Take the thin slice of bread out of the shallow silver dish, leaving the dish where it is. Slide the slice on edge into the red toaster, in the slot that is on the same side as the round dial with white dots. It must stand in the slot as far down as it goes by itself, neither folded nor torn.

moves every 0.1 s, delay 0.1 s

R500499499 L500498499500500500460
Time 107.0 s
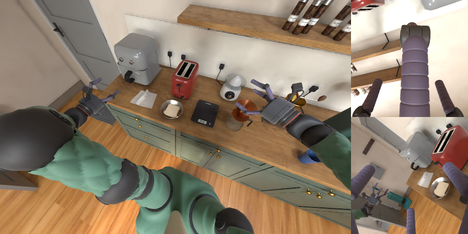C557 R572589342442508581578534553102e579550217 L421612367542507591410517540102e446548273

L508503501500503504460
L521509503499508509460
R500498498 L535517507498513516500
L545523509498516520500
L552526511498519524460
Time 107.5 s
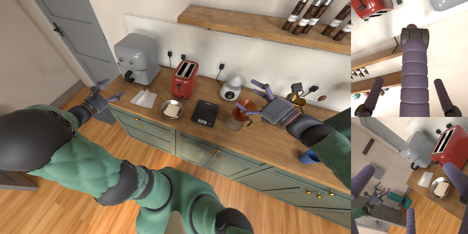C557 R572589342442508581578534553102e579550217 L431617370551516585414505550083e445548272

L556529511497521526460
L557531511497523528500
L558532511497523528500
L557532511497523529500
L556531511497523529500
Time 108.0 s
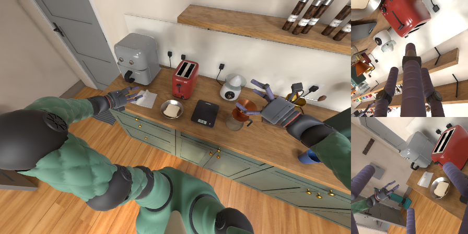C557 R572589342442508581578534553102e579550217 L452629375563539567434481573044e442549273

L553531511497523529500
L551531511497523529500
L549531511497523529500
L547530510497523529500
L545530509497523528500
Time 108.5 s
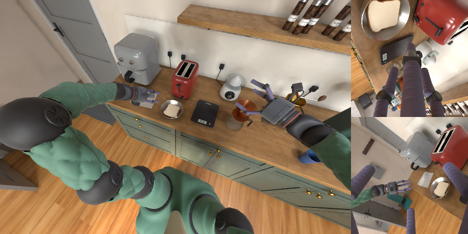C557 R572589341442508581578534553102e579550217 L476645381557571540479465591044e438551284

L542530509498523528500
L539530508498523528500
L535530508498523529500
L532530507498523529500
L528530507498523529500
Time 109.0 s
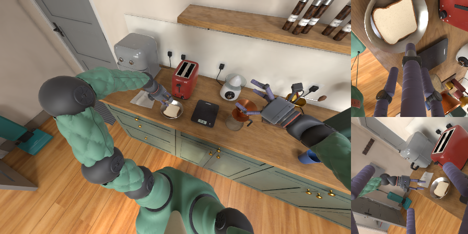C557 R572589341442508581578534553102e579550217 L491657385536591522521469593044e443554300

L524530506497523529500
L520530505497523528500
L516528504498522527500
L512526503498521525500
L508523502499518523500
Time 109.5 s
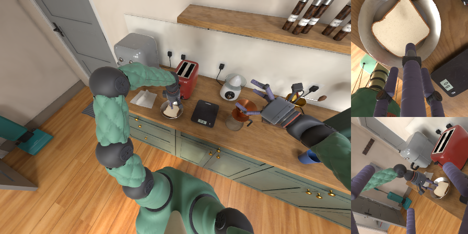C557 R572589341442508581578534553102e579550216 L500670387502599510559490580044e457561318

L505520501499516521500
L503518500499514518500
L501515499499512515500
L499511499499509511500
hold
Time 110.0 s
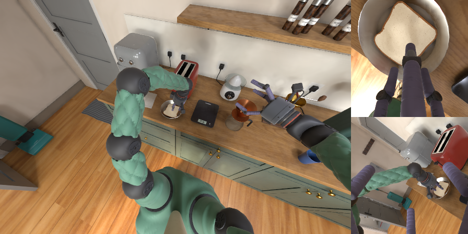C557 R572589341442508581578534553102e579550216 L502679388475596510576512564044e471569328

hold
hold
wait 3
L499498498
hold
hold
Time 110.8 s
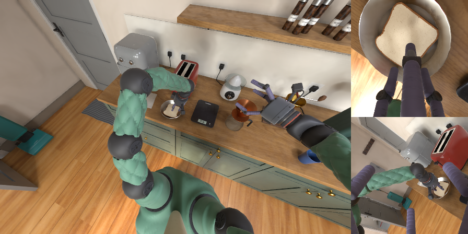C557 R572589341442508581578534553102e579550216 L502679388474596510576514563044e471569328

hold
L499500500
L500508501
L500517503
L500524503
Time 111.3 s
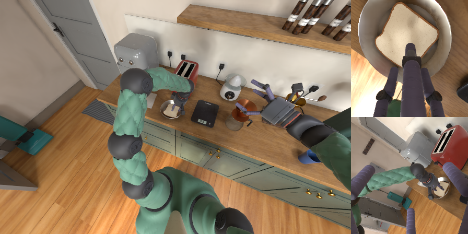C557 R572589341442508581578534553102e579550216 L502682388474596510576514563044e472571329

L500525502
L500521501
L499517499
L499510499
L499506499
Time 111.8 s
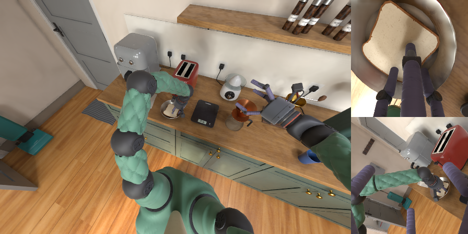C557 R572589341442508581578534553102e579550216 L502690389474596510576514563044e474575333

L497502500
L495500501500500499500
L493499502
L492498502499500499500
L493496502499500499500
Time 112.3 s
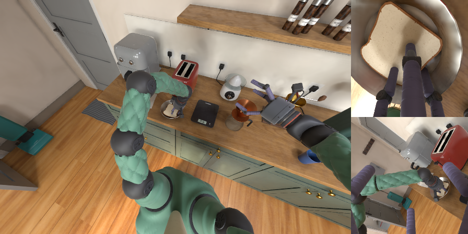C557 R572589341442508581578534553102e579550216 L501692390474596510577514563044e473576333

L493494502499500498500
L494491502
L494490501499500497500
L495489501
L496490501499500497500
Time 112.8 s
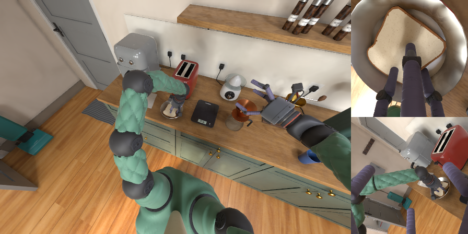C557 R572589341442508581578534553102e579550216 L498689391477597509577513563044e470575333

hold
hold
L499498499
hold
hold
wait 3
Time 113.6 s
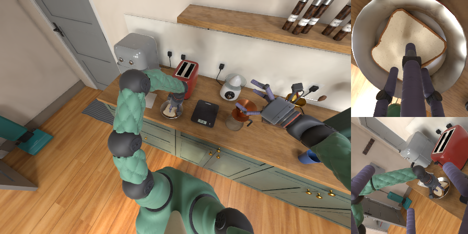C557 R572589341442508581578534553102e579550216 L498688391479597508577511563044e468573332

hold
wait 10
L501498499499500498486
L502499498499500496500
L502499498498500494500
L502499498498500493500
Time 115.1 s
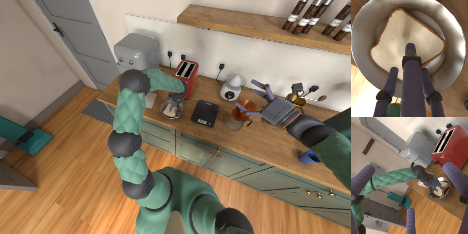C557 R572589341442508581578534553102e579550216 L498688391482598507577510562044e468573332

L501499499498500495500
hold
hold
hold
L499498499
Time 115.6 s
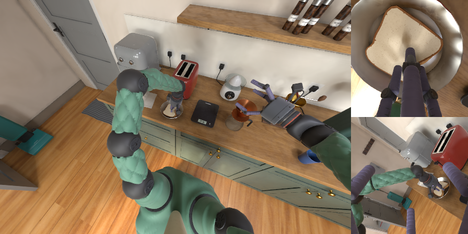C557 R572589341442508581578534553102e579550216 L499688391487599505578507562030e467573332

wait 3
L501499498499500498486
L502499498499500497500
L502499498498500496500
L502499498498500496500
hold
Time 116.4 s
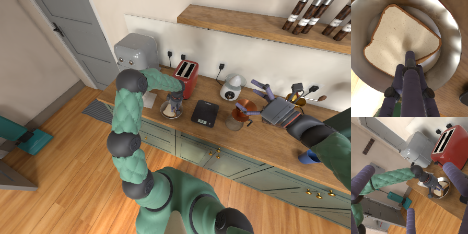C557 R572589341442508581578534553102e579550216 L499688390489599504578506562016e466573332

hold
hold
L500499499500500498493
L501499498500500497500
hold
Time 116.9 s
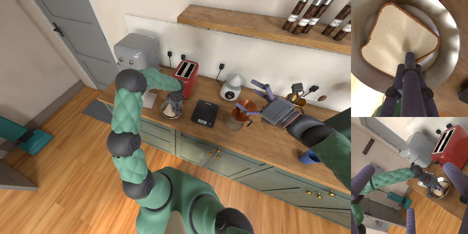C557 R572589341442508581578534553102e579550216 L500688390493600503578504562016e465573332

hold
L500499499
hold
hold
hold
hold
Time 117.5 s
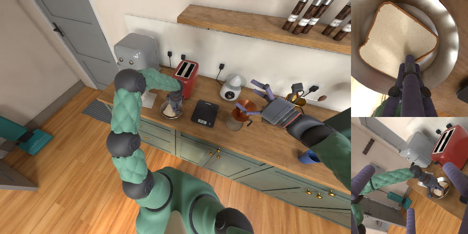C557 R572589341442508581578534553102e579550216 L500688390494600503578503562008e465573332

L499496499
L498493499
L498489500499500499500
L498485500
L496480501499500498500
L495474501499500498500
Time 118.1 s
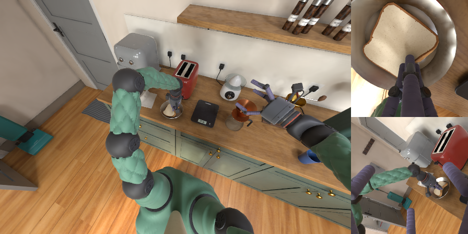C557 R572589341442508581578534553102e579550216 L499684390495600502578502562008e464571330

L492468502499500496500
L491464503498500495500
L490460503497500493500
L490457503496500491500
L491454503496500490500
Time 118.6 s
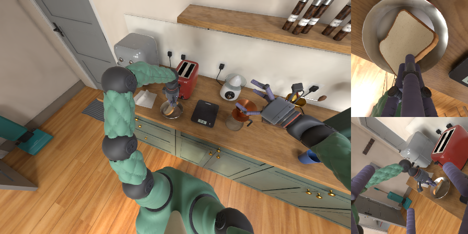C557 R572589341442508581578534553102e579550216 L496671391502600499579499562008e460567326

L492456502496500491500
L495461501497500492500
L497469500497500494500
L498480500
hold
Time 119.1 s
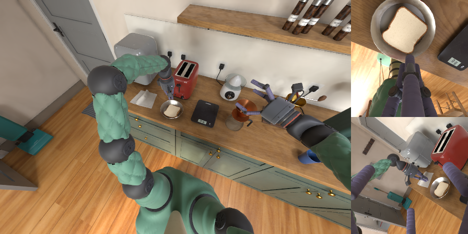C557 R572589341442508581578534553102e579550216 L494655393514599495578492562007e454562320

hold
hold
L508514495502500505537
L517529491505500511500
L524544487507501517500
L526547487508501519500
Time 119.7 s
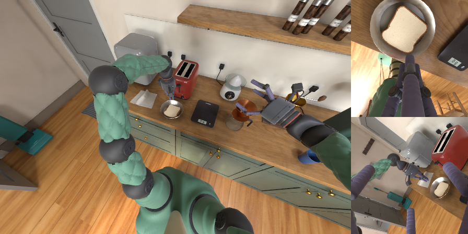C557 R572589341442508581578534553102e579550216 L496658392510599496578495562010e456562321

L522547488509501520500
L517545490509501519500
L510537494508501517500
L505529497507501514500
L501516499505501509500
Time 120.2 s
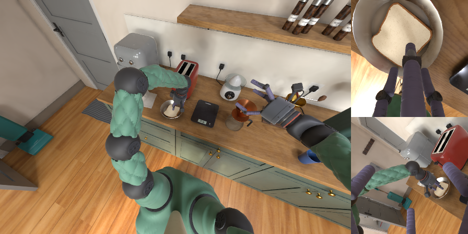C557 R572589341442508581578534553102e579550216 L504678388482598507578510561044e469569327

L500507499
hold
hold
hold
hold
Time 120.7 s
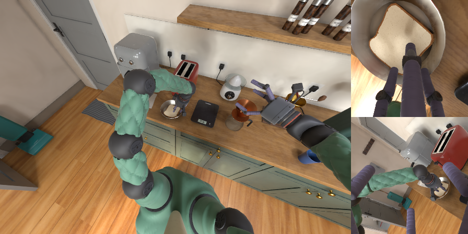C557 R572589341442508581578534553102e579550216 L505683388474596511578514561044e473571329

L498503499
L497508499
L496513500499499501500
L496514500
L496513501
L495512500
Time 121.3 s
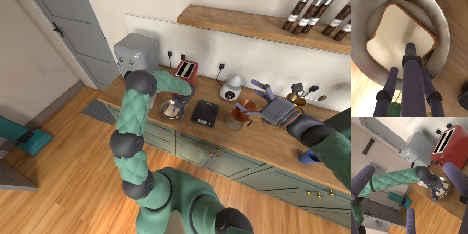C557 R572589341442508581578534553102e579550216 L504688388473596510577515562044e474574331

L495510501500501499500
L495508501
L496506501500500498500
L497504500
L496502501
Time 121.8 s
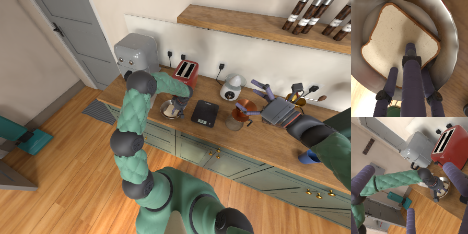C557 R572589341442508581578534553102e579550216 L502692389475596510578514561044e473576333

L495501501500500499500
L494499502
L493499502
L493497502499500499500
L493495502499500498500
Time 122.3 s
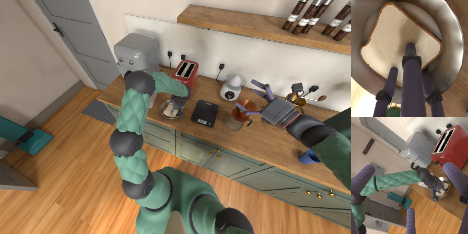C557 R572589341442508581578534553102e579550216 L500692389476597510578513561044e472576333

L494493502499500497500
L495492501499500497500
L497492500499500497500
L497493500499500498500
L498494500
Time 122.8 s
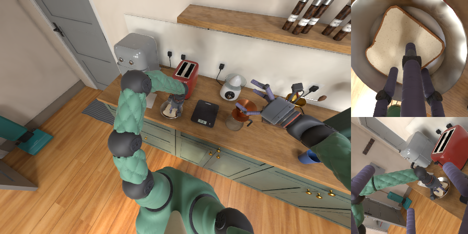C557 R572589341442508581578534553102e579550216 L498689390480598508578511561044e469574332

hold
hold
hold
hold
L500499499499500496486
L501500498497500492500
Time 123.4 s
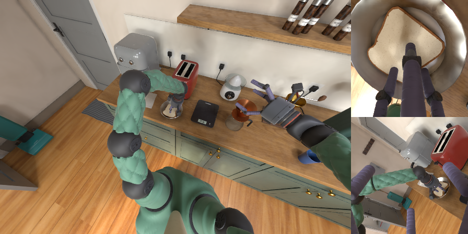C557 R572589341442508581578534553102e579550216 L498689390480598508578511561044e468574332

L501500498496500490500
L502500498496501491500
L501500499498501494500
hold
L500499499
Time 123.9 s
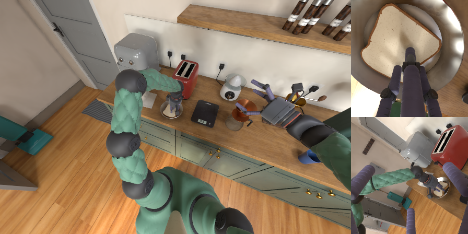C557 R572589341442508581578534553102e579550216 L499689390492600504580505560031e465573332

hold
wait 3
L501499498499499498486
L502499498498499497500
L502499498498499496500
L502499498498500496500
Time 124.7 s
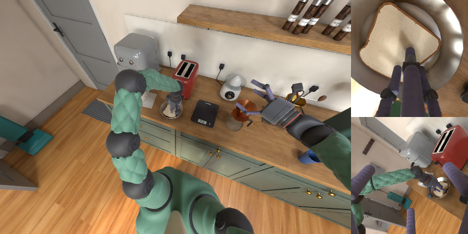C557 R572589341442508581578534553102e579550216 L499690390494600503579504561030e465573332

hold
hold
hold
hold
hold
L499498500500500498500
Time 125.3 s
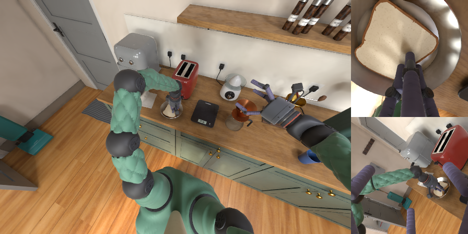C557 R572589341442508581578534553102e579550216 L500690389497600501579502561017e464574332

L498497500499500496500
L497496500498500494500
L497496500497500493500
L498496500498500494500
hold
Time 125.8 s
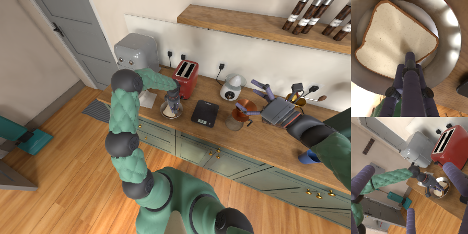C557 R572589341442508581578534553102e579550216 L499689390504600499580498561017e462573332

hold
hold
L500499499500500500492
hold
hold
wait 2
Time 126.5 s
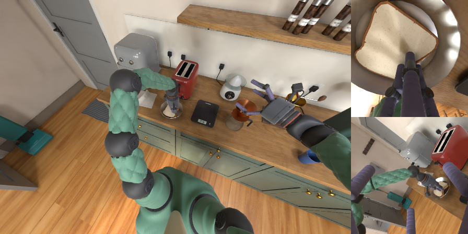C557 R572589341442508581578534553102e579550216 L499689390506600498579497561015e461573332

hold
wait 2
L499495499
L499492499499500500500
L498487499
L498484500499500499500
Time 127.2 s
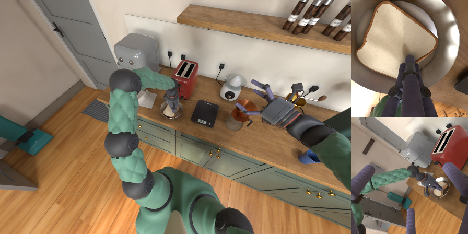C557 R572589341442508581578534553102e579550216 L499688390506600497579497561007e461573332

L496480501499500497500
L494477502497500494500
L491475503495500490500
L489474504494500487500
L488474504493500484500
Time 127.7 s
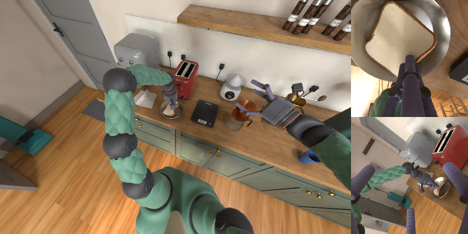C557 R572589341442508581578534553102e579550216 L496678391515599493579492561007e456570329

L488473504493500483500
L490472504493500484500
L492471503494500486500
L495469501495500489500
L497469500497500492500
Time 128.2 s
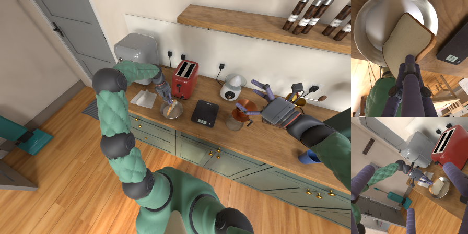C557 R572589341442508581578534553102e579550216 L493667393536592484576481562007e450569328

L498469499498500495500
L499473499
L500481499
hold
hold
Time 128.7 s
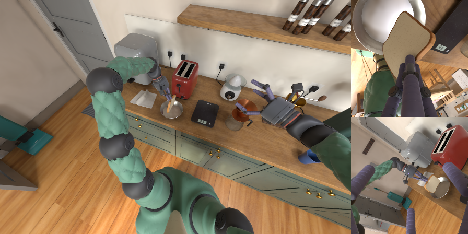C557 R572589341442508581578534553102e579550216 L492658393540590483575478563007e449567325

L500498499
L500498499500500499500
hold
hold
hold
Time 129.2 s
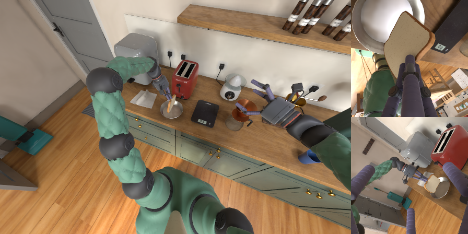C557 R572589341442508581578534553102e579550216 L492658393541589483575478563007e449567325

hold
hold
hold
hold
hold
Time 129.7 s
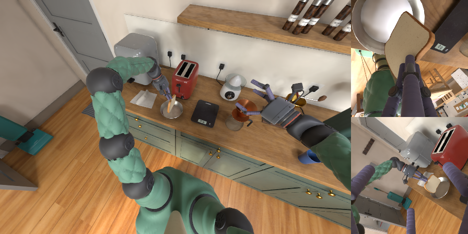C557 R572589341442508581578534553102e579550216 L492658393541589483575478563007e449567325

hold
hold
hold
hold
hold
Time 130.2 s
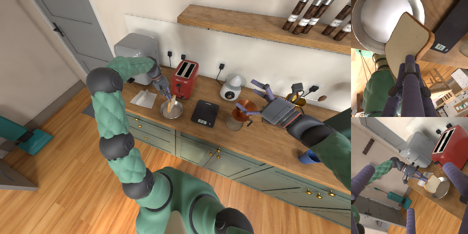C557 R572589341442508581578534553102e579550216 L492658393541589483575478563007e449567325

hold
hold
hold
hold
hold
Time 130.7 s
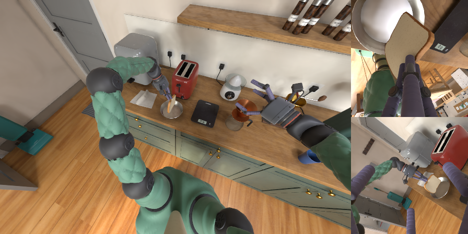C557 R572589341442508581578534553102e579550216 L492658393541589483575478563007e449567325

hold
hold
hold
hold
hold
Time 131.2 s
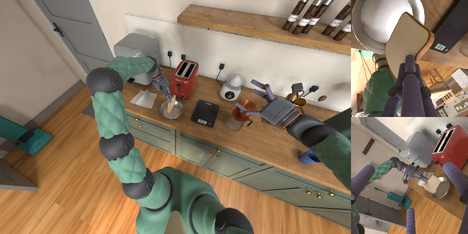C557 R572589341442508581578534553102e579550216 L492658393541589483575478563007e449567325

hold
hold
hold
hold
hold
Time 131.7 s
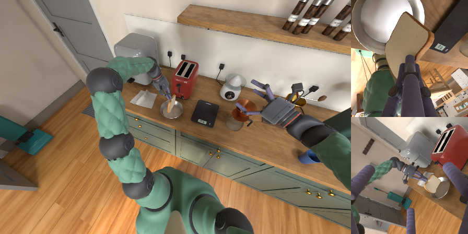C557 R572589341442508581578534553102e579550216 L492658393541589483575478563007e449567325

hold
hold
hold
hold
hold
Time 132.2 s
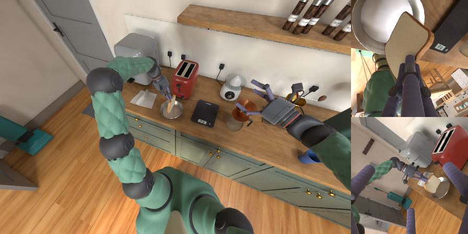C557 R572589341442508581578534553102e579550216 L492658393541589483575478563007e449567325

hold
hold
hold
hold
hold
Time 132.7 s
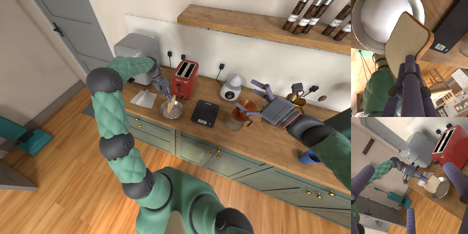C557 R572589341442508581578534553102e579550216 L492658393541589483575478563007e449567325

hold
hold
hold
hold
L500497499
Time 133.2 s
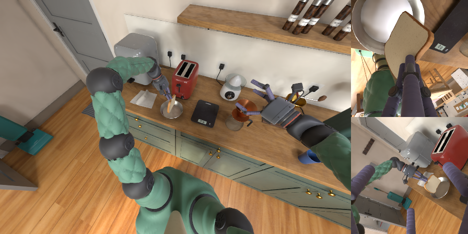C557 R572589341442508581578534553102e579550216 L492658393541589483575478563007e449567325

L500489500
L501480501
L503470503502501499500
L504464505503501499500
L506458509504501497500
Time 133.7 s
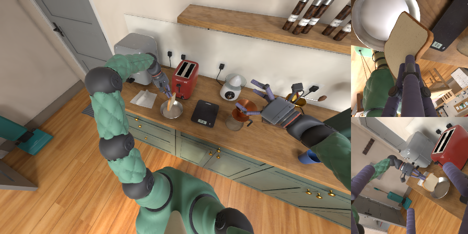C557 R572589341442508581578534553102e579550216 L493650394542589484575476562007e449565323

L508454514506500496500
L511451519509500494500
L514450524512501493500
L516451529514501492500
L519455534516501491500
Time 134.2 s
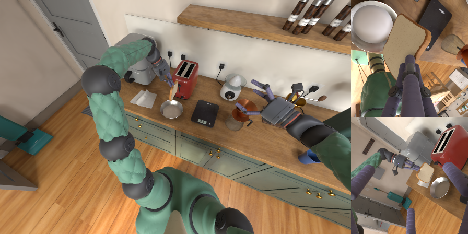C557 R572589341442508581578534553102e579550216 L497632402547588493574465558007e450563321

L521461538517501490500
L523467541518501489500
L525473544518501489500
L526479546518501489500
L527486547516501490500
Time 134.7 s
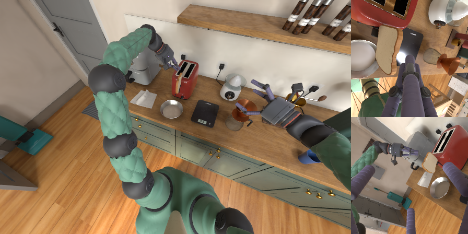C557 R572589341442508581578534553102e579550216 L506618419559580513568442545007e452564324

L526492546515501491500
L524496542512501493500
L521499537509500494500
L517500531507500496500
L515502527505500497500
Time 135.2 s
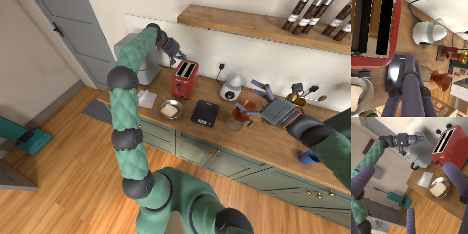C557 R572589341442508581578534553102e579550216 L516615439568569526561428532007e459575336

L512503522
L511503519
L509502516501499499500
L508501512
L505500507
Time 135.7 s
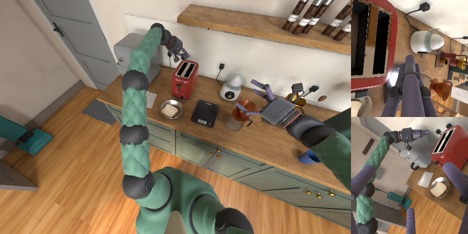C557 R572589341442508581578534553102e579550216 L521617447569567528560426530007e465585344

hold
hold
L500498499
hold
hold
hold
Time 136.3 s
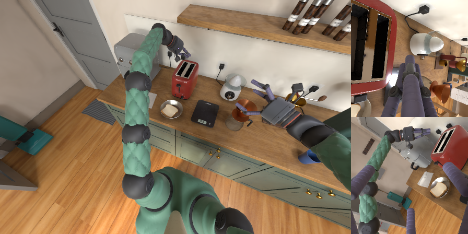C557 R572589341442508581578534553102e579550216 L521617449569567528560426530007e466586345

L494499484500500503537
L488500469499499506500
L482501453499498509500
L479503444498498511500
L477509439498498513500
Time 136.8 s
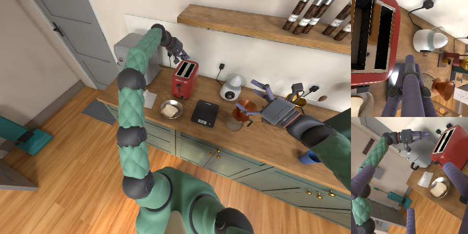C557 R572589341442508581578534553102e579550216 L518618441565570528563429531009e461576337

L476514437497498515500
L476520437497497517500
L477525437497497519500
L478531440497497520500
L479538444496497522500
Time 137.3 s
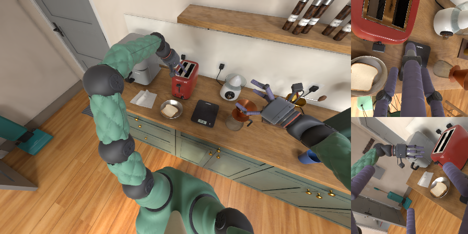C557 R572589341442508581578534553102e579550216 L509624416547583528575445536044e453559316

L482546450496497522500
L484552457496496523500e504494493
L486557464496496524500
L488561470496496524500
L491564476496496524500
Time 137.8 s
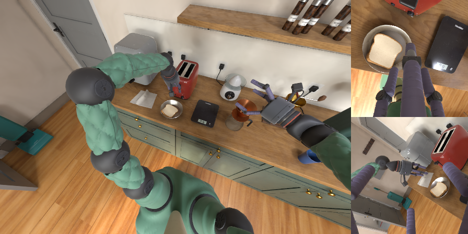C557 R572589341442508581578534553102e579550217 L502644395517595525586473542044e452555308

L493565481496496523500
L494562487497496522500
L496557491497496520500
L497548495498497517500
L498538496498497513500
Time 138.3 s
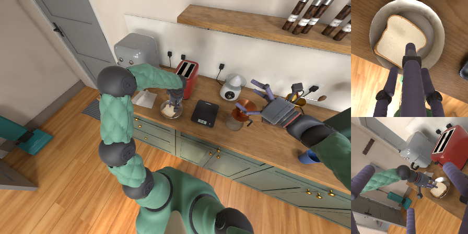C557 R572589341442508581578534553102e579550216 L499674388482597518587507549044e466565323

L498523498499499508500
L499510498500499504500
hold
hold
hold
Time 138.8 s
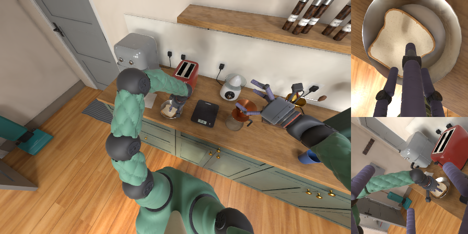C557 R572589341442508581578534553102e579550216 L498682387472595517585516550044e470569327

hold
L500504503500502500500
L501510505500504500500
L501516505500504499500
L500517502499502499500
L499516500
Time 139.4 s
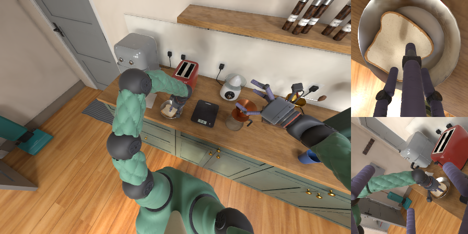C557 R572589341442508581578534553102e579550216 L499685388472595517587517547044e471570329

L498514499499500499500
L498511500499500498500
L498508501499500497500
L496504502
L494501502499500498500
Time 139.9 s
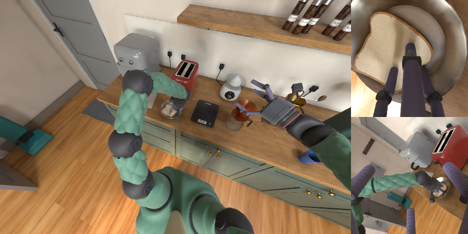C557 R572589341442508581578534553102e579550216 L498692389475596516587515547044e470574332

L493498503499500498500
L494496503498500497500
L495494503498500496500
L495492502497500495500
L495492502497500495500
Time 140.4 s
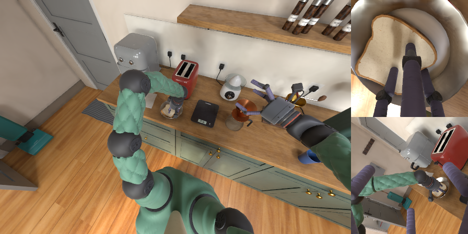C557 R572589341442508581578534553102e579550216 L496691390479597513588513546044e467573331

L496492502497500495500
L497493501497500495500
L497494501497500495500
hold
hold
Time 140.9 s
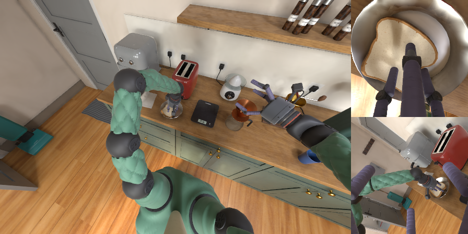C557 R572589341442508581578534553102e579550216 L495689391486599509588508546044e464572331

L500498499
hold
hold
hold
L500499498498500497486
L501500497496500495500
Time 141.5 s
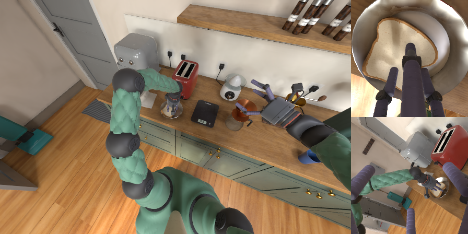C557 R572589341442508581578534553102e579550216 L495688391487599509589508546044e464572331

L501501497495500493500
L501501497495500493500
hold
L500498499498500497500
L500498499
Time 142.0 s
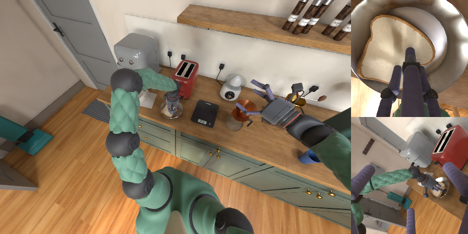C557 R572589341442508581578534553102e579550216 L495689390496600502589503545030e462572332

L500498499
hold
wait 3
L500499498499500497486
L501499498497500495500
L502499498496500494500
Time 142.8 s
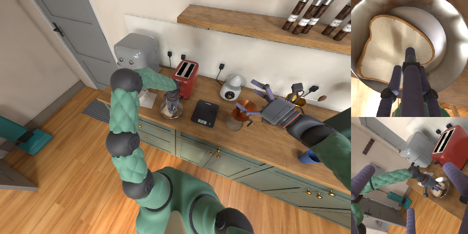C557 R572589341442508581578534553102e579550216 L496689390498600501589501545030e461572332

L502498498496500494500
hold
L501498499499500497500
hold
hold
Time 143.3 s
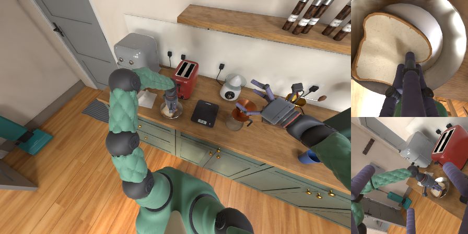C557 R572589341442508581578534553102e579550216 L496689390504600497589498545016e460573332

hold
hold
hold
L499498499500500500493
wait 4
L500499499500500500497
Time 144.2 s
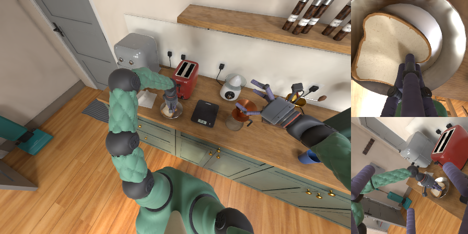C557 R572589341442508581578534553102e579550216 L496689390505600497589497545009e460573332

hold
hold
hold
hold
L499494499
L499490499
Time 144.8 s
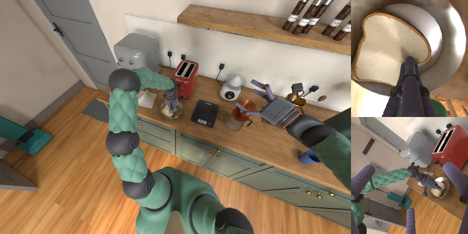C557 R572589341442508581578534553102e579550216 L496689390505600497589497545002e460573332

L499485499501499500500
L500482499
L503480498
L507479497500499501500
L511481495500499502500
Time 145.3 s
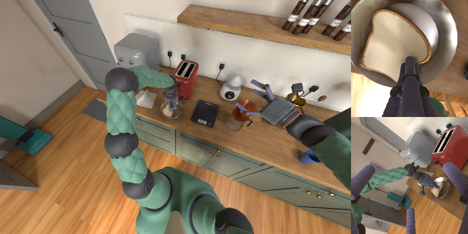C557 R572589341442508581578534553102e579550216 L497682390504600498589497546002e460570329

L515482494501498502500
L519485492501498502500
L523488490502497503500
L525492489502497503500
L525495489502496503500
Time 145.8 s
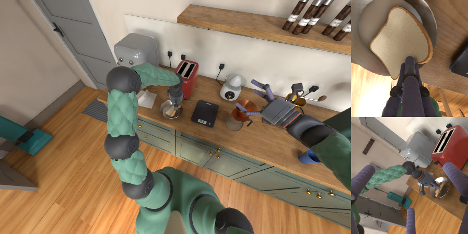C557 R572589341442508581578534553102e579550216 L504677387501600500587499549002e463567327

L523498491501497502500
L521500492501497502500
L516502493501498502500
L512503495501498501500
L507503496
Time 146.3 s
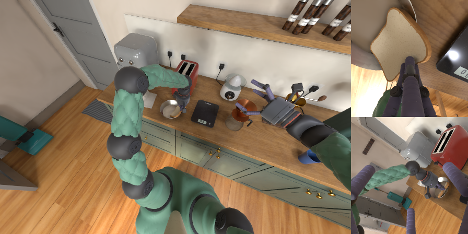C557 R572589341442508581578534553102e579550216 L513677384497600501585502553002e469567327

L504502498
hold
hold
hold
L499498499500500501534
L499497498501500501500
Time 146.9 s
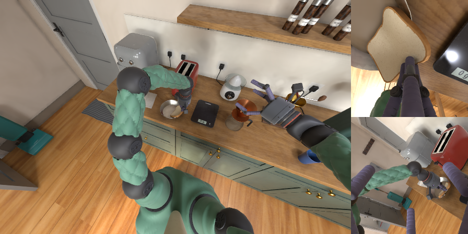C557 R572589341442508581578534553102e579550216 L515678384497600502584502553002e470568327

L500496498504501503500
L501495496507502505500
L501495495511504509500
L502494494514506512500
L503495494517507514500
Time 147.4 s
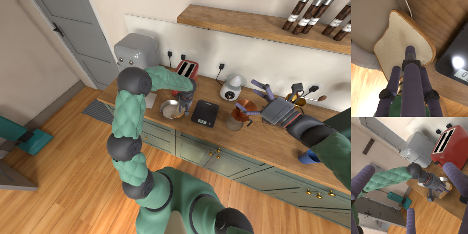C557 R572589341442508581578534553102e579550216 L515677383488599512586504551040e472566324

L503495493519507514500
L502496493519507515500
L501497493519507515500
L501499493519507515500
L501500493519507515500
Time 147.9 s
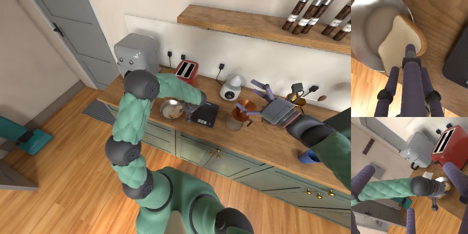C557 R572589341442508581578534553102e579550216 L516676380470587540589511543040e480565320

L501501494519507515500e526509499
L500501495519507515500e527511501
L499502495518507514500e527513503
L499501496516506512500
L499500497511504508500
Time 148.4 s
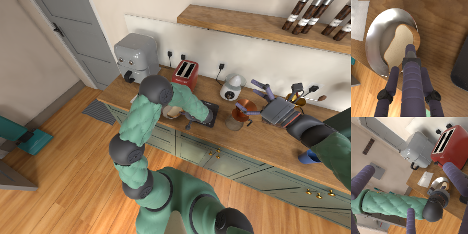C557 R572589341442508581578534553102e578550217 L516677378459566563590520538040e490569320

hold
hold
hold
L502499507499492502500
L505500514498484503500
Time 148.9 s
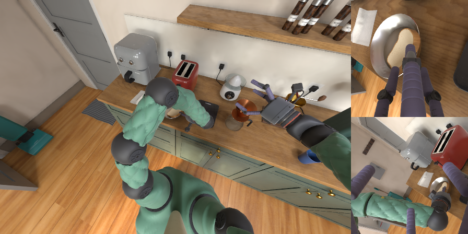C557 R572589341442508581578534553102e579550217 L517677378456561566590522539040e493571320

L507501518497478504500
L506503516497477505500
L503502513497476505500
L501503511497476505500
L499502510498477504500
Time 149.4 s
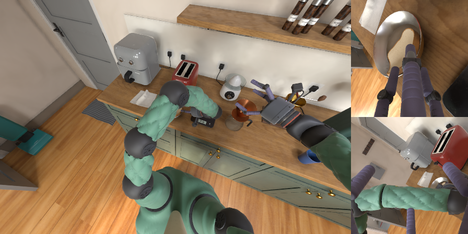C557 R572589341442508581578534553102e578550216 L519678385433560545570529565040e503582328

L498504509498478504500
L494506508498481504500
L491508507498484503500
L489508506
L489507504
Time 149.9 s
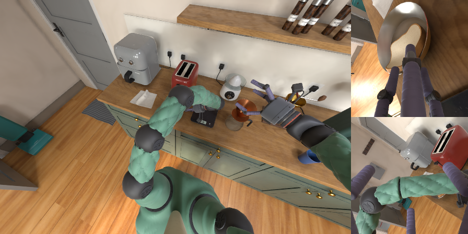C557 R572589341442508581578534553102e578550216 L517682389421557523549535580040e507593335

L492504502500499500500
hold
hold
hold
L497498500499500492488
L494498501498500484500
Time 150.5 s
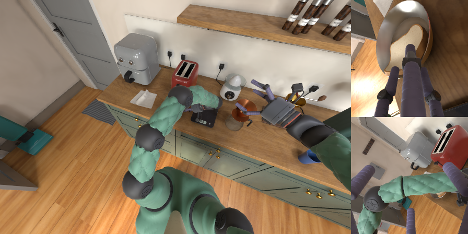C557 R572589341442508581578534553102e578550216 L515683389421557522548535580040e506594336

L492497502497500477500
L492498501497500477500
L495498500498500483500
hold
hold
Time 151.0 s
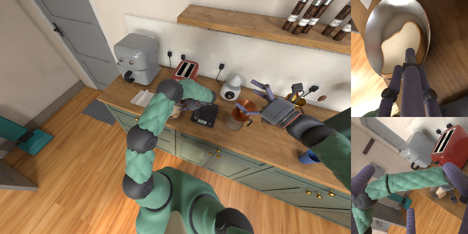C557 R572589341442508581578534553102e579550216 L513683390438576521556524580028e496584334

hold
hold
hold
hold
hold
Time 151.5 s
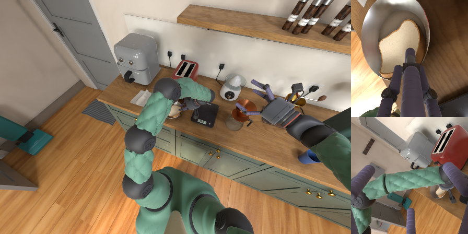C557 R572589341442508581578534553102e578550216 L513683390440578520556523580028e495583334

L498499500498501492496
L497499500497502485500
L496498500497502485500
hold
L499499499
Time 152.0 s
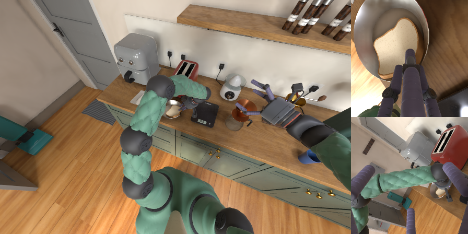C557 R572589341442508581578534553102e579550216 L513683390452586519561517578024e489578332

hold
hold
hold
hold
hold
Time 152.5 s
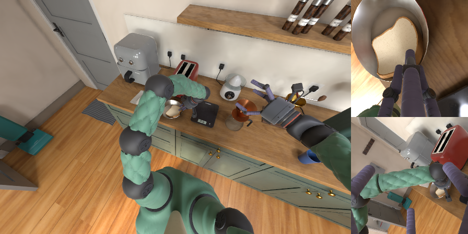C557 R572589341442508581578534553102e578550216 L512683390452586519561516578024e488578332

hold
L499499499500500500491
hold
hold
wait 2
L500498500
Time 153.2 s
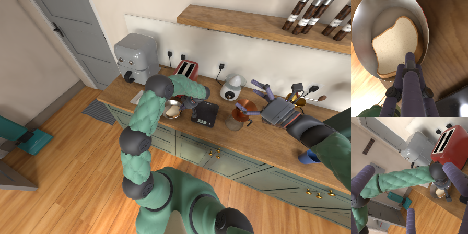C557 R572589341442508581578534553102e578550216 L512683390452586519561517578015e488578332

hold
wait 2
L497497500501499501500
L494496501501498503500
L491497502501499506500
L488499504501501508500
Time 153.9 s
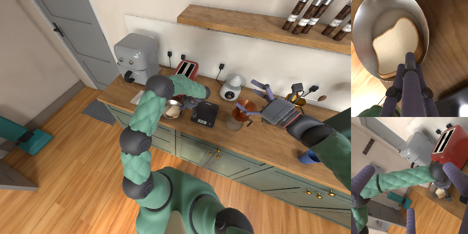C557 R572589341442508581578534553102e578550216 L512682391451585519559517579015e489579333

L486501505502503508500
L484502505502504507500
L485501504501504504500
L487500503500504500500
L491498502
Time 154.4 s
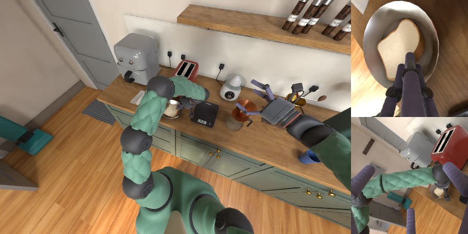C557 R572589341442508581578534553102e578550216 L507683393444580522560522577015e489581334

hold
hold
hold
L500502499
L501505499500501499500
L501508499
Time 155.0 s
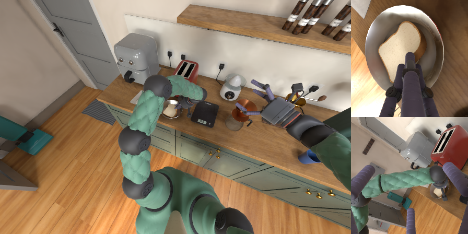C557 R572589341442508581578534553102e578550216 L505684393445580523562521575015e487580334

L501507499
L500505499500500499500
hold
L499499499
hold
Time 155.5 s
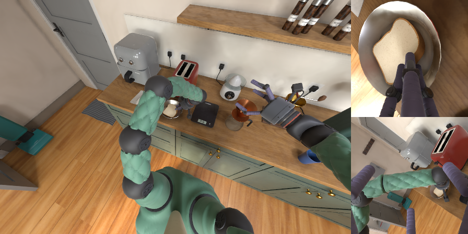C557 R572589341442508581578534553102e578550216 L505686393446581523563520575015e487581334

hold
hold
L497497500500499499512
L495496500500498497500
L494498500499497493500
L495500499498495489500
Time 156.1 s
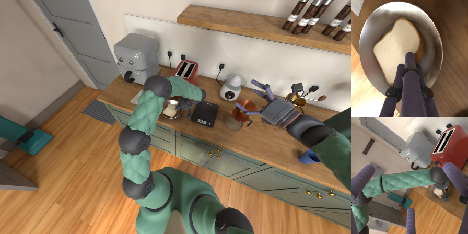C557 R572589341442508581578534553102e578550216 L504686393449583522563518576015e485580334

L496502499496493485500
L496502500495491482500
L496502500495491481500
L496501499495490481500
L497501499496491482500
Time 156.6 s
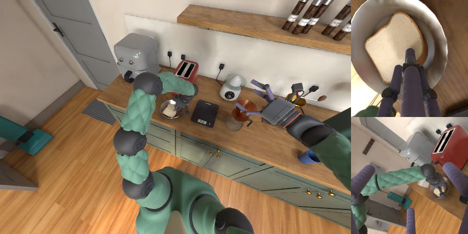C557 R572589341442508581578534553102e579550216 L503687393466593513557509581027e478577334

L497500499496492483500
L498499500498495488500
hold
hold
hold
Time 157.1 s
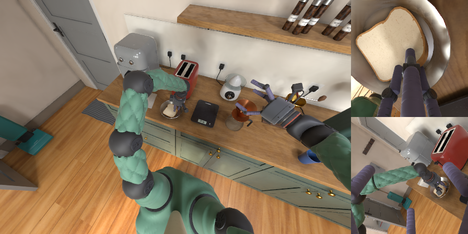C557 R572589341442508581578534553102e579550216 L503688393483598508551502586027e471575333

L499500498507502498500
L499501497514503496500
L499500496519504494500
L500499496520503494500
L500499497514502495500
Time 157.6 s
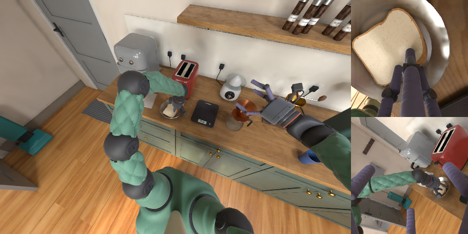C557 R572589341442508581578534553102e579550216 L502688393488596526554485583027e467571327

L500499498508501497500
hold
hold
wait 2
L501499499500500500483
L502498499
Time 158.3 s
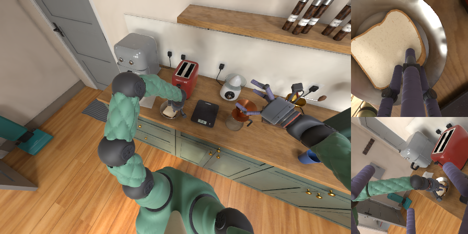C557 R572589341442508581578534553102e579550216 L502688392491594532554477581027e466571325

L504498499
L504498499
hold
L501499499500500500497
hold
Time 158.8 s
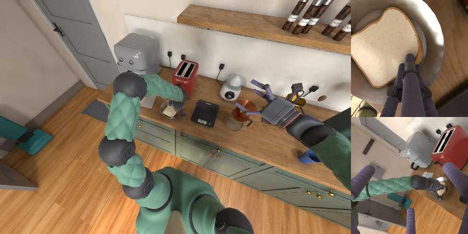C557 R572589341442508581578534553102e579550216 L504688392491594532554478581011e467571325

hold
hold
hold
hold
hold
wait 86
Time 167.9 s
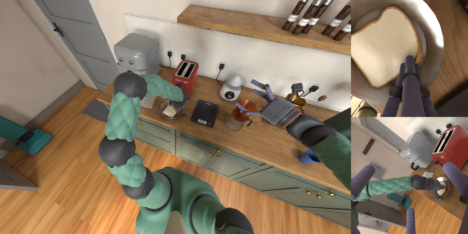C557 R572589341442508581578534553102e579550216 L504688392491594532554478581005e467571325

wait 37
L500497499
L499491499
L499484500
L498477500501502499500
L498473499503504498500
L496473498504506497500
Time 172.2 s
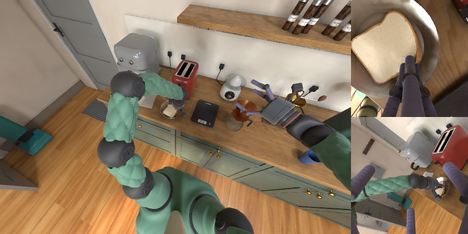C557 R572589341442508581578534553102e579550216 L504682393492594534555476580005e465568322

L496474498506507496500
L495478499506508495500
L495480499507509495500
L495482499507509495500
L495483499507509495500
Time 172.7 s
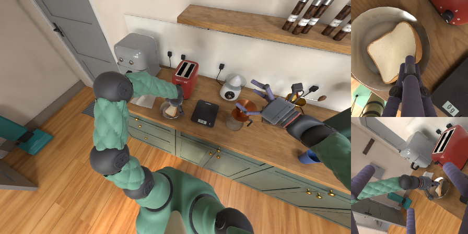C557 R572589341442508581578534553102e579550217 L502673392502590543562466570005e458562314

L496484499507509495500
L496484499506509495500
L495483499507509495500
L494482499507509495500
L494480499507509495500
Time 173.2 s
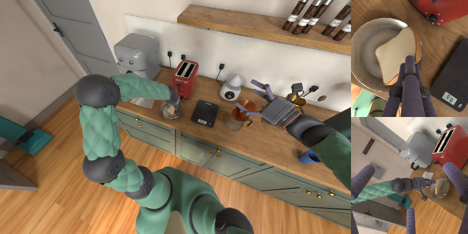C557 R572589341442508581578534553102e579550217 L500667392514585550568454558005e452559307

L494479500506508495500
L495477501505507495500
L495477500504506496500
L495477500503504498500
L496480500
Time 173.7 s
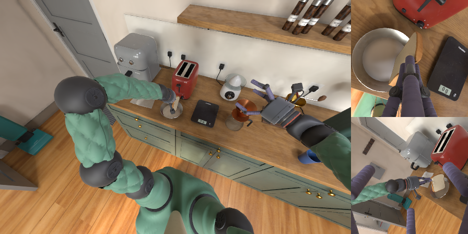C557 R572589341442508581578534553102e579550217 L498658393525580554570446547005e447555301

L498486500
hold
hold
L499498499
hold
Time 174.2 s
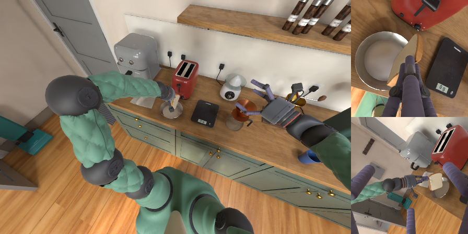C557 R572589341442508581578534553102e579550217 L498655393525580555571446546005e446554300

hold
hold
hold
hold
hold
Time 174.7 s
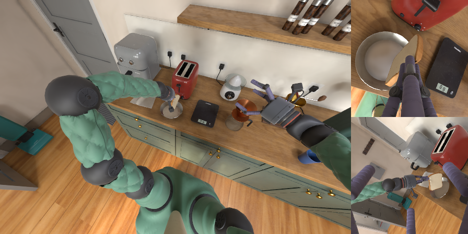C557 R572589341442508581578534553102e579550217 L497655393525580555570446546005e446554299

hold
hold
hold
hold
hold
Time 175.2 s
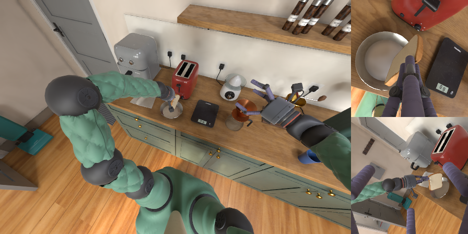C557 R572589341442508581578534553102e579550217 L497655393525580555570446546005e446554299

hold
hold
hold
hold
hold
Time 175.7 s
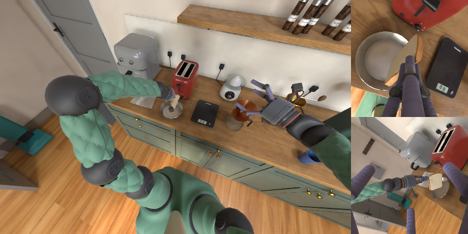C557 R572589341442508581578534553102e579550217 L497655393525580555570446546005e446554299

hold
hold
hold
hold
hold
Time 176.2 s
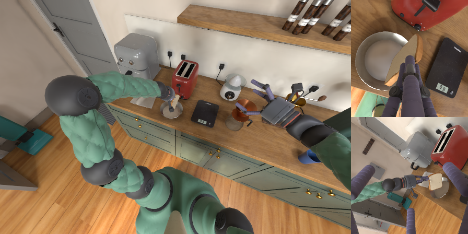C557 R572589341442508581578534553102e579550217 L497655393525580555570446546005e446554299

hold
hold
hold
hold
hold
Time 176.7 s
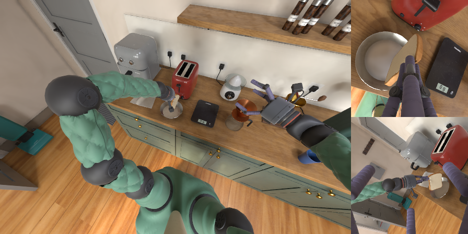C557 R572589341442508581578534553102e579550217 L497655393525580555570446546005e446554299

hold
hold
hold
hold
hold
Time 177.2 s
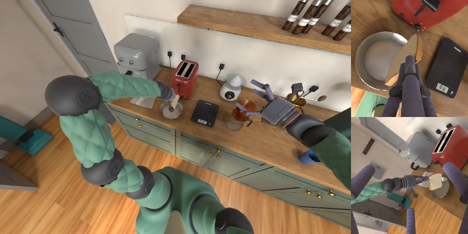C557 R572589341442508581578534553102e579550217 L497655393525580555570446546005e446554299

hold
L500490499
L501480500
L501470501
L502466502
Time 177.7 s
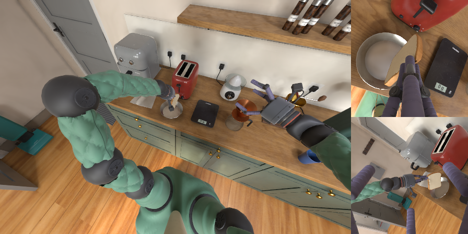C557 R572589341442508581578534553102e579550217 L497651393525580555570446546005e446553298

L503462504
L504459507
L506453511500499500500
L508450515
L511449519499498500500
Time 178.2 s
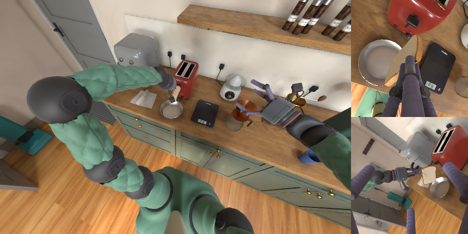C557 R572589341442508581578534553102e579550217 L499633397524580555570446547005e445549294

L514451524498498500500
L517455530498497501500
L519460535498497501500
L521466539498497501500
L522471542499497500500
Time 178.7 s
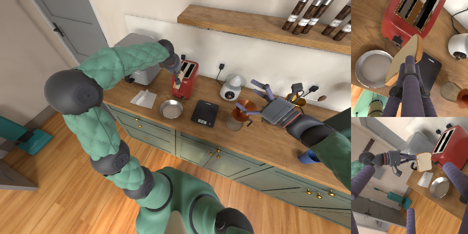C557 R572589341442508581578534553102e579550217 L506615410521582553569449551005e451551302

L523478545499497500500
L523484547499497500500
L523490546499497501500
L522494544
L519498539
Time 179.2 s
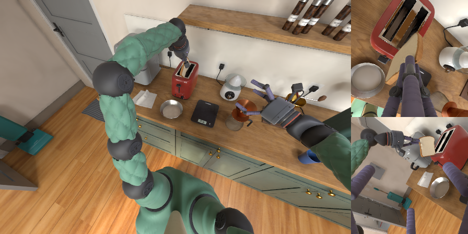C557 R572589341442508581578534553102e579550216 L515609428519584551567451555005e462557317

L516500535501499500500
L513502530
L512502527
L510503523
L509503520
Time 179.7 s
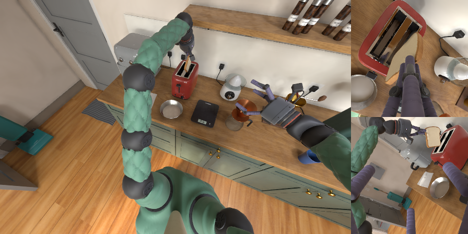C557 R572589341442508581578534553102e579550216 L521610442518584552567451556005e473568331

L507502517
L506502514
hold
L501500503
hold
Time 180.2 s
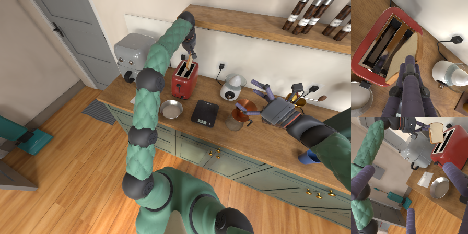C557 R572589341442508581578534553102e578550216 L524611449518584552567451556005e480576338

hold
hold
hold
hold
hold
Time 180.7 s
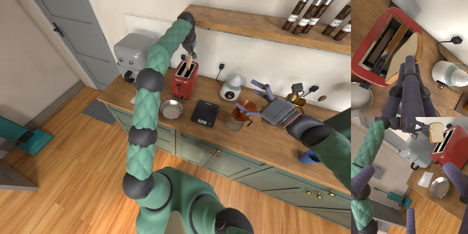C557 R572589341442508581578534553102e578550216 L524611449518583552567451556005e480577338

hold
hold
hold
hold
hold
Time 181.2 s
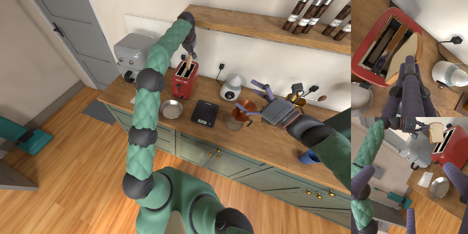C557 R572589341442508581578534553102e578550216 L524611449518583552567451556005e480577338

hold
hold
hold
hold
hold
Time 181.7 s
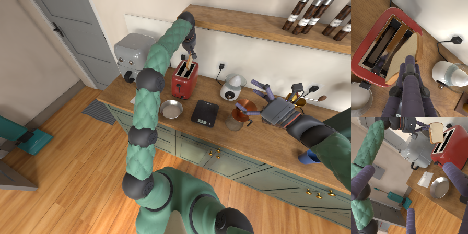C557 R572589341442508581578534553102e578550216 L524611449518583552567451556005e480577338

hold
hold
hold
hold
hold
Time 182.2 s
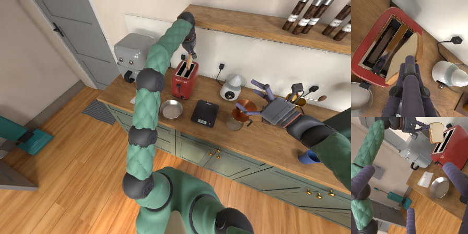C557 R572589341442508581578534553102e578550216 L524611449518583552567451556005e480577338

hold
hold
hold
hold
hold
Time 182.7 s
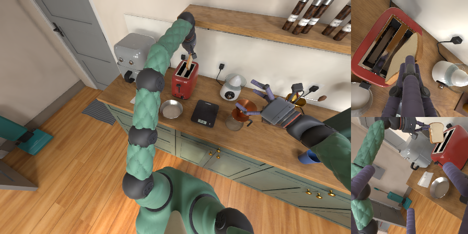C557 R572589341442508581578534553102e578550216 L524611449518583552567451556005e480577338

hold
hold
hold
hold
hold
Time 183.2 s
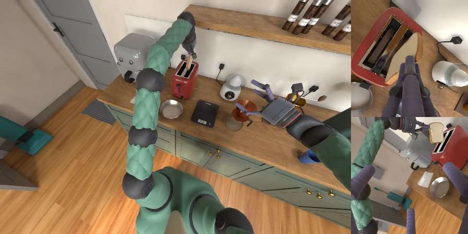C557 R572589341442508581578534553102e578550216 L524611449518583552567451556005e480577338

hold
hold
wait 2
L500504499
L500509499
L500516499499500500500
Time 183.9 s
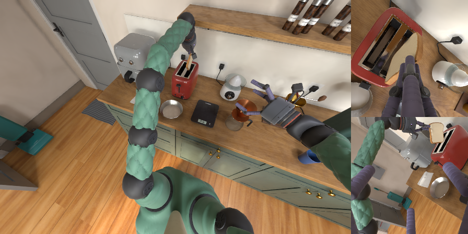C557 R572589341442508581578534553102e578550216 L524613449518583552567451556005e480577338

L500519498498500500500
L500523499497500501500
L500525499496500501500
L500526499495501502500
L500526500494501502500
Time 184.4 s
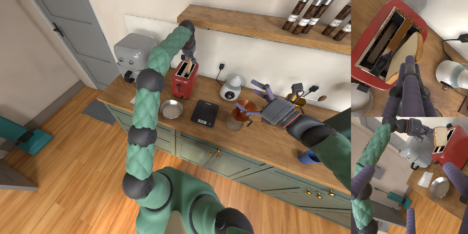C557 R572589341442508581578534553102e579550216 L524622449517585549567453558005e480578339

L501526500493501502500
L501526501493500502500
L501522503494500501500
L501517503495500501500
L500510502
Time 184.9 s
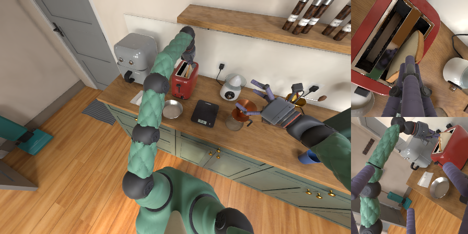C557 R572589341442508581578534553102e578550216 L525633451515590540569461561005e483587344

hold
hold
hold
hold
hold
hold
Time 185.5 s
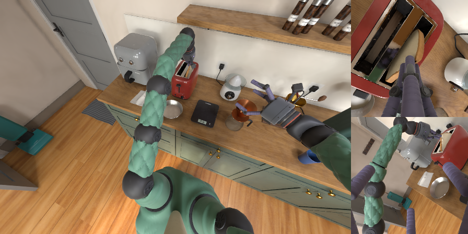C557 R572589341442508581578534553102e578550216 L525635451515591539569462562005e485591346

hold
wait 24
L499498499500500500526
hold
hold
L499499498
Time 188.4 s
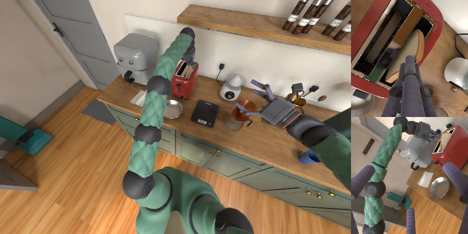C557 R572589341442508581578534553102e578550216 L525635451515591538569462562012e486591347

hold
hold
hold
hold
hold
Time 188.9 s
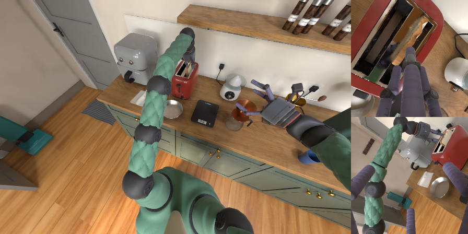C557 R572589341442508581578534553102e578550216 L525635451515591538569462562032e485591346

hold
hold
L497485492
L494473484
L488461471
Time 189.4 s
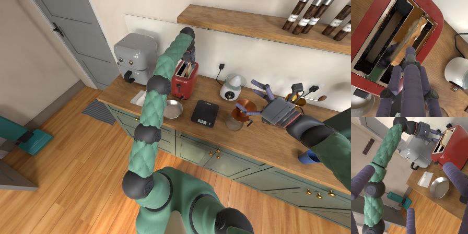C557 R572589341442508581578534553102e578550216 L525633450515591538569462562032e485591346

L483461460
L479465452
L478470448
L480478451
L482484458
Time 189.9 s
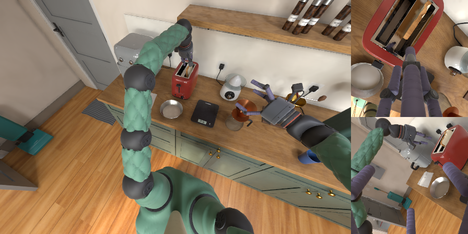C557 R572589341442508581578534553102e579550216 L517618431515591539569462562032e471566328

L489491472
hold
hold
L499499499
hold
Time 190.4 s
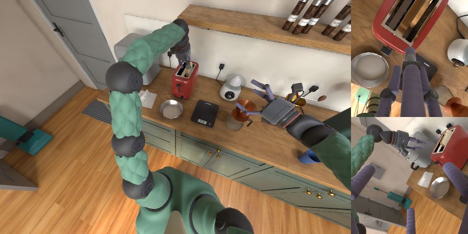C557 R572589341442508581578534553102e579550216 L515616425515591539569462562032e466561323

hold
hold
hold
L500498499
hold
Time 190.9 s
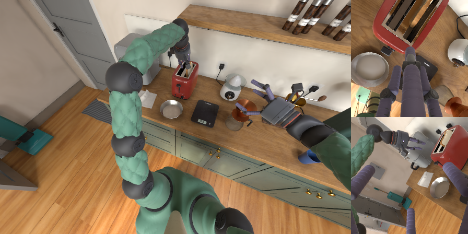C557 R572589341442508581578534553102e579550216 L515616425515591538569462562032e466561323

hold
hold
hold
hold
hold
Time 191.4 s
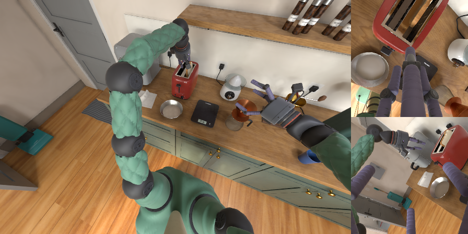C557 R572589341442508581578534553102e579550216 L515616425515591538569462562032e466561323

done
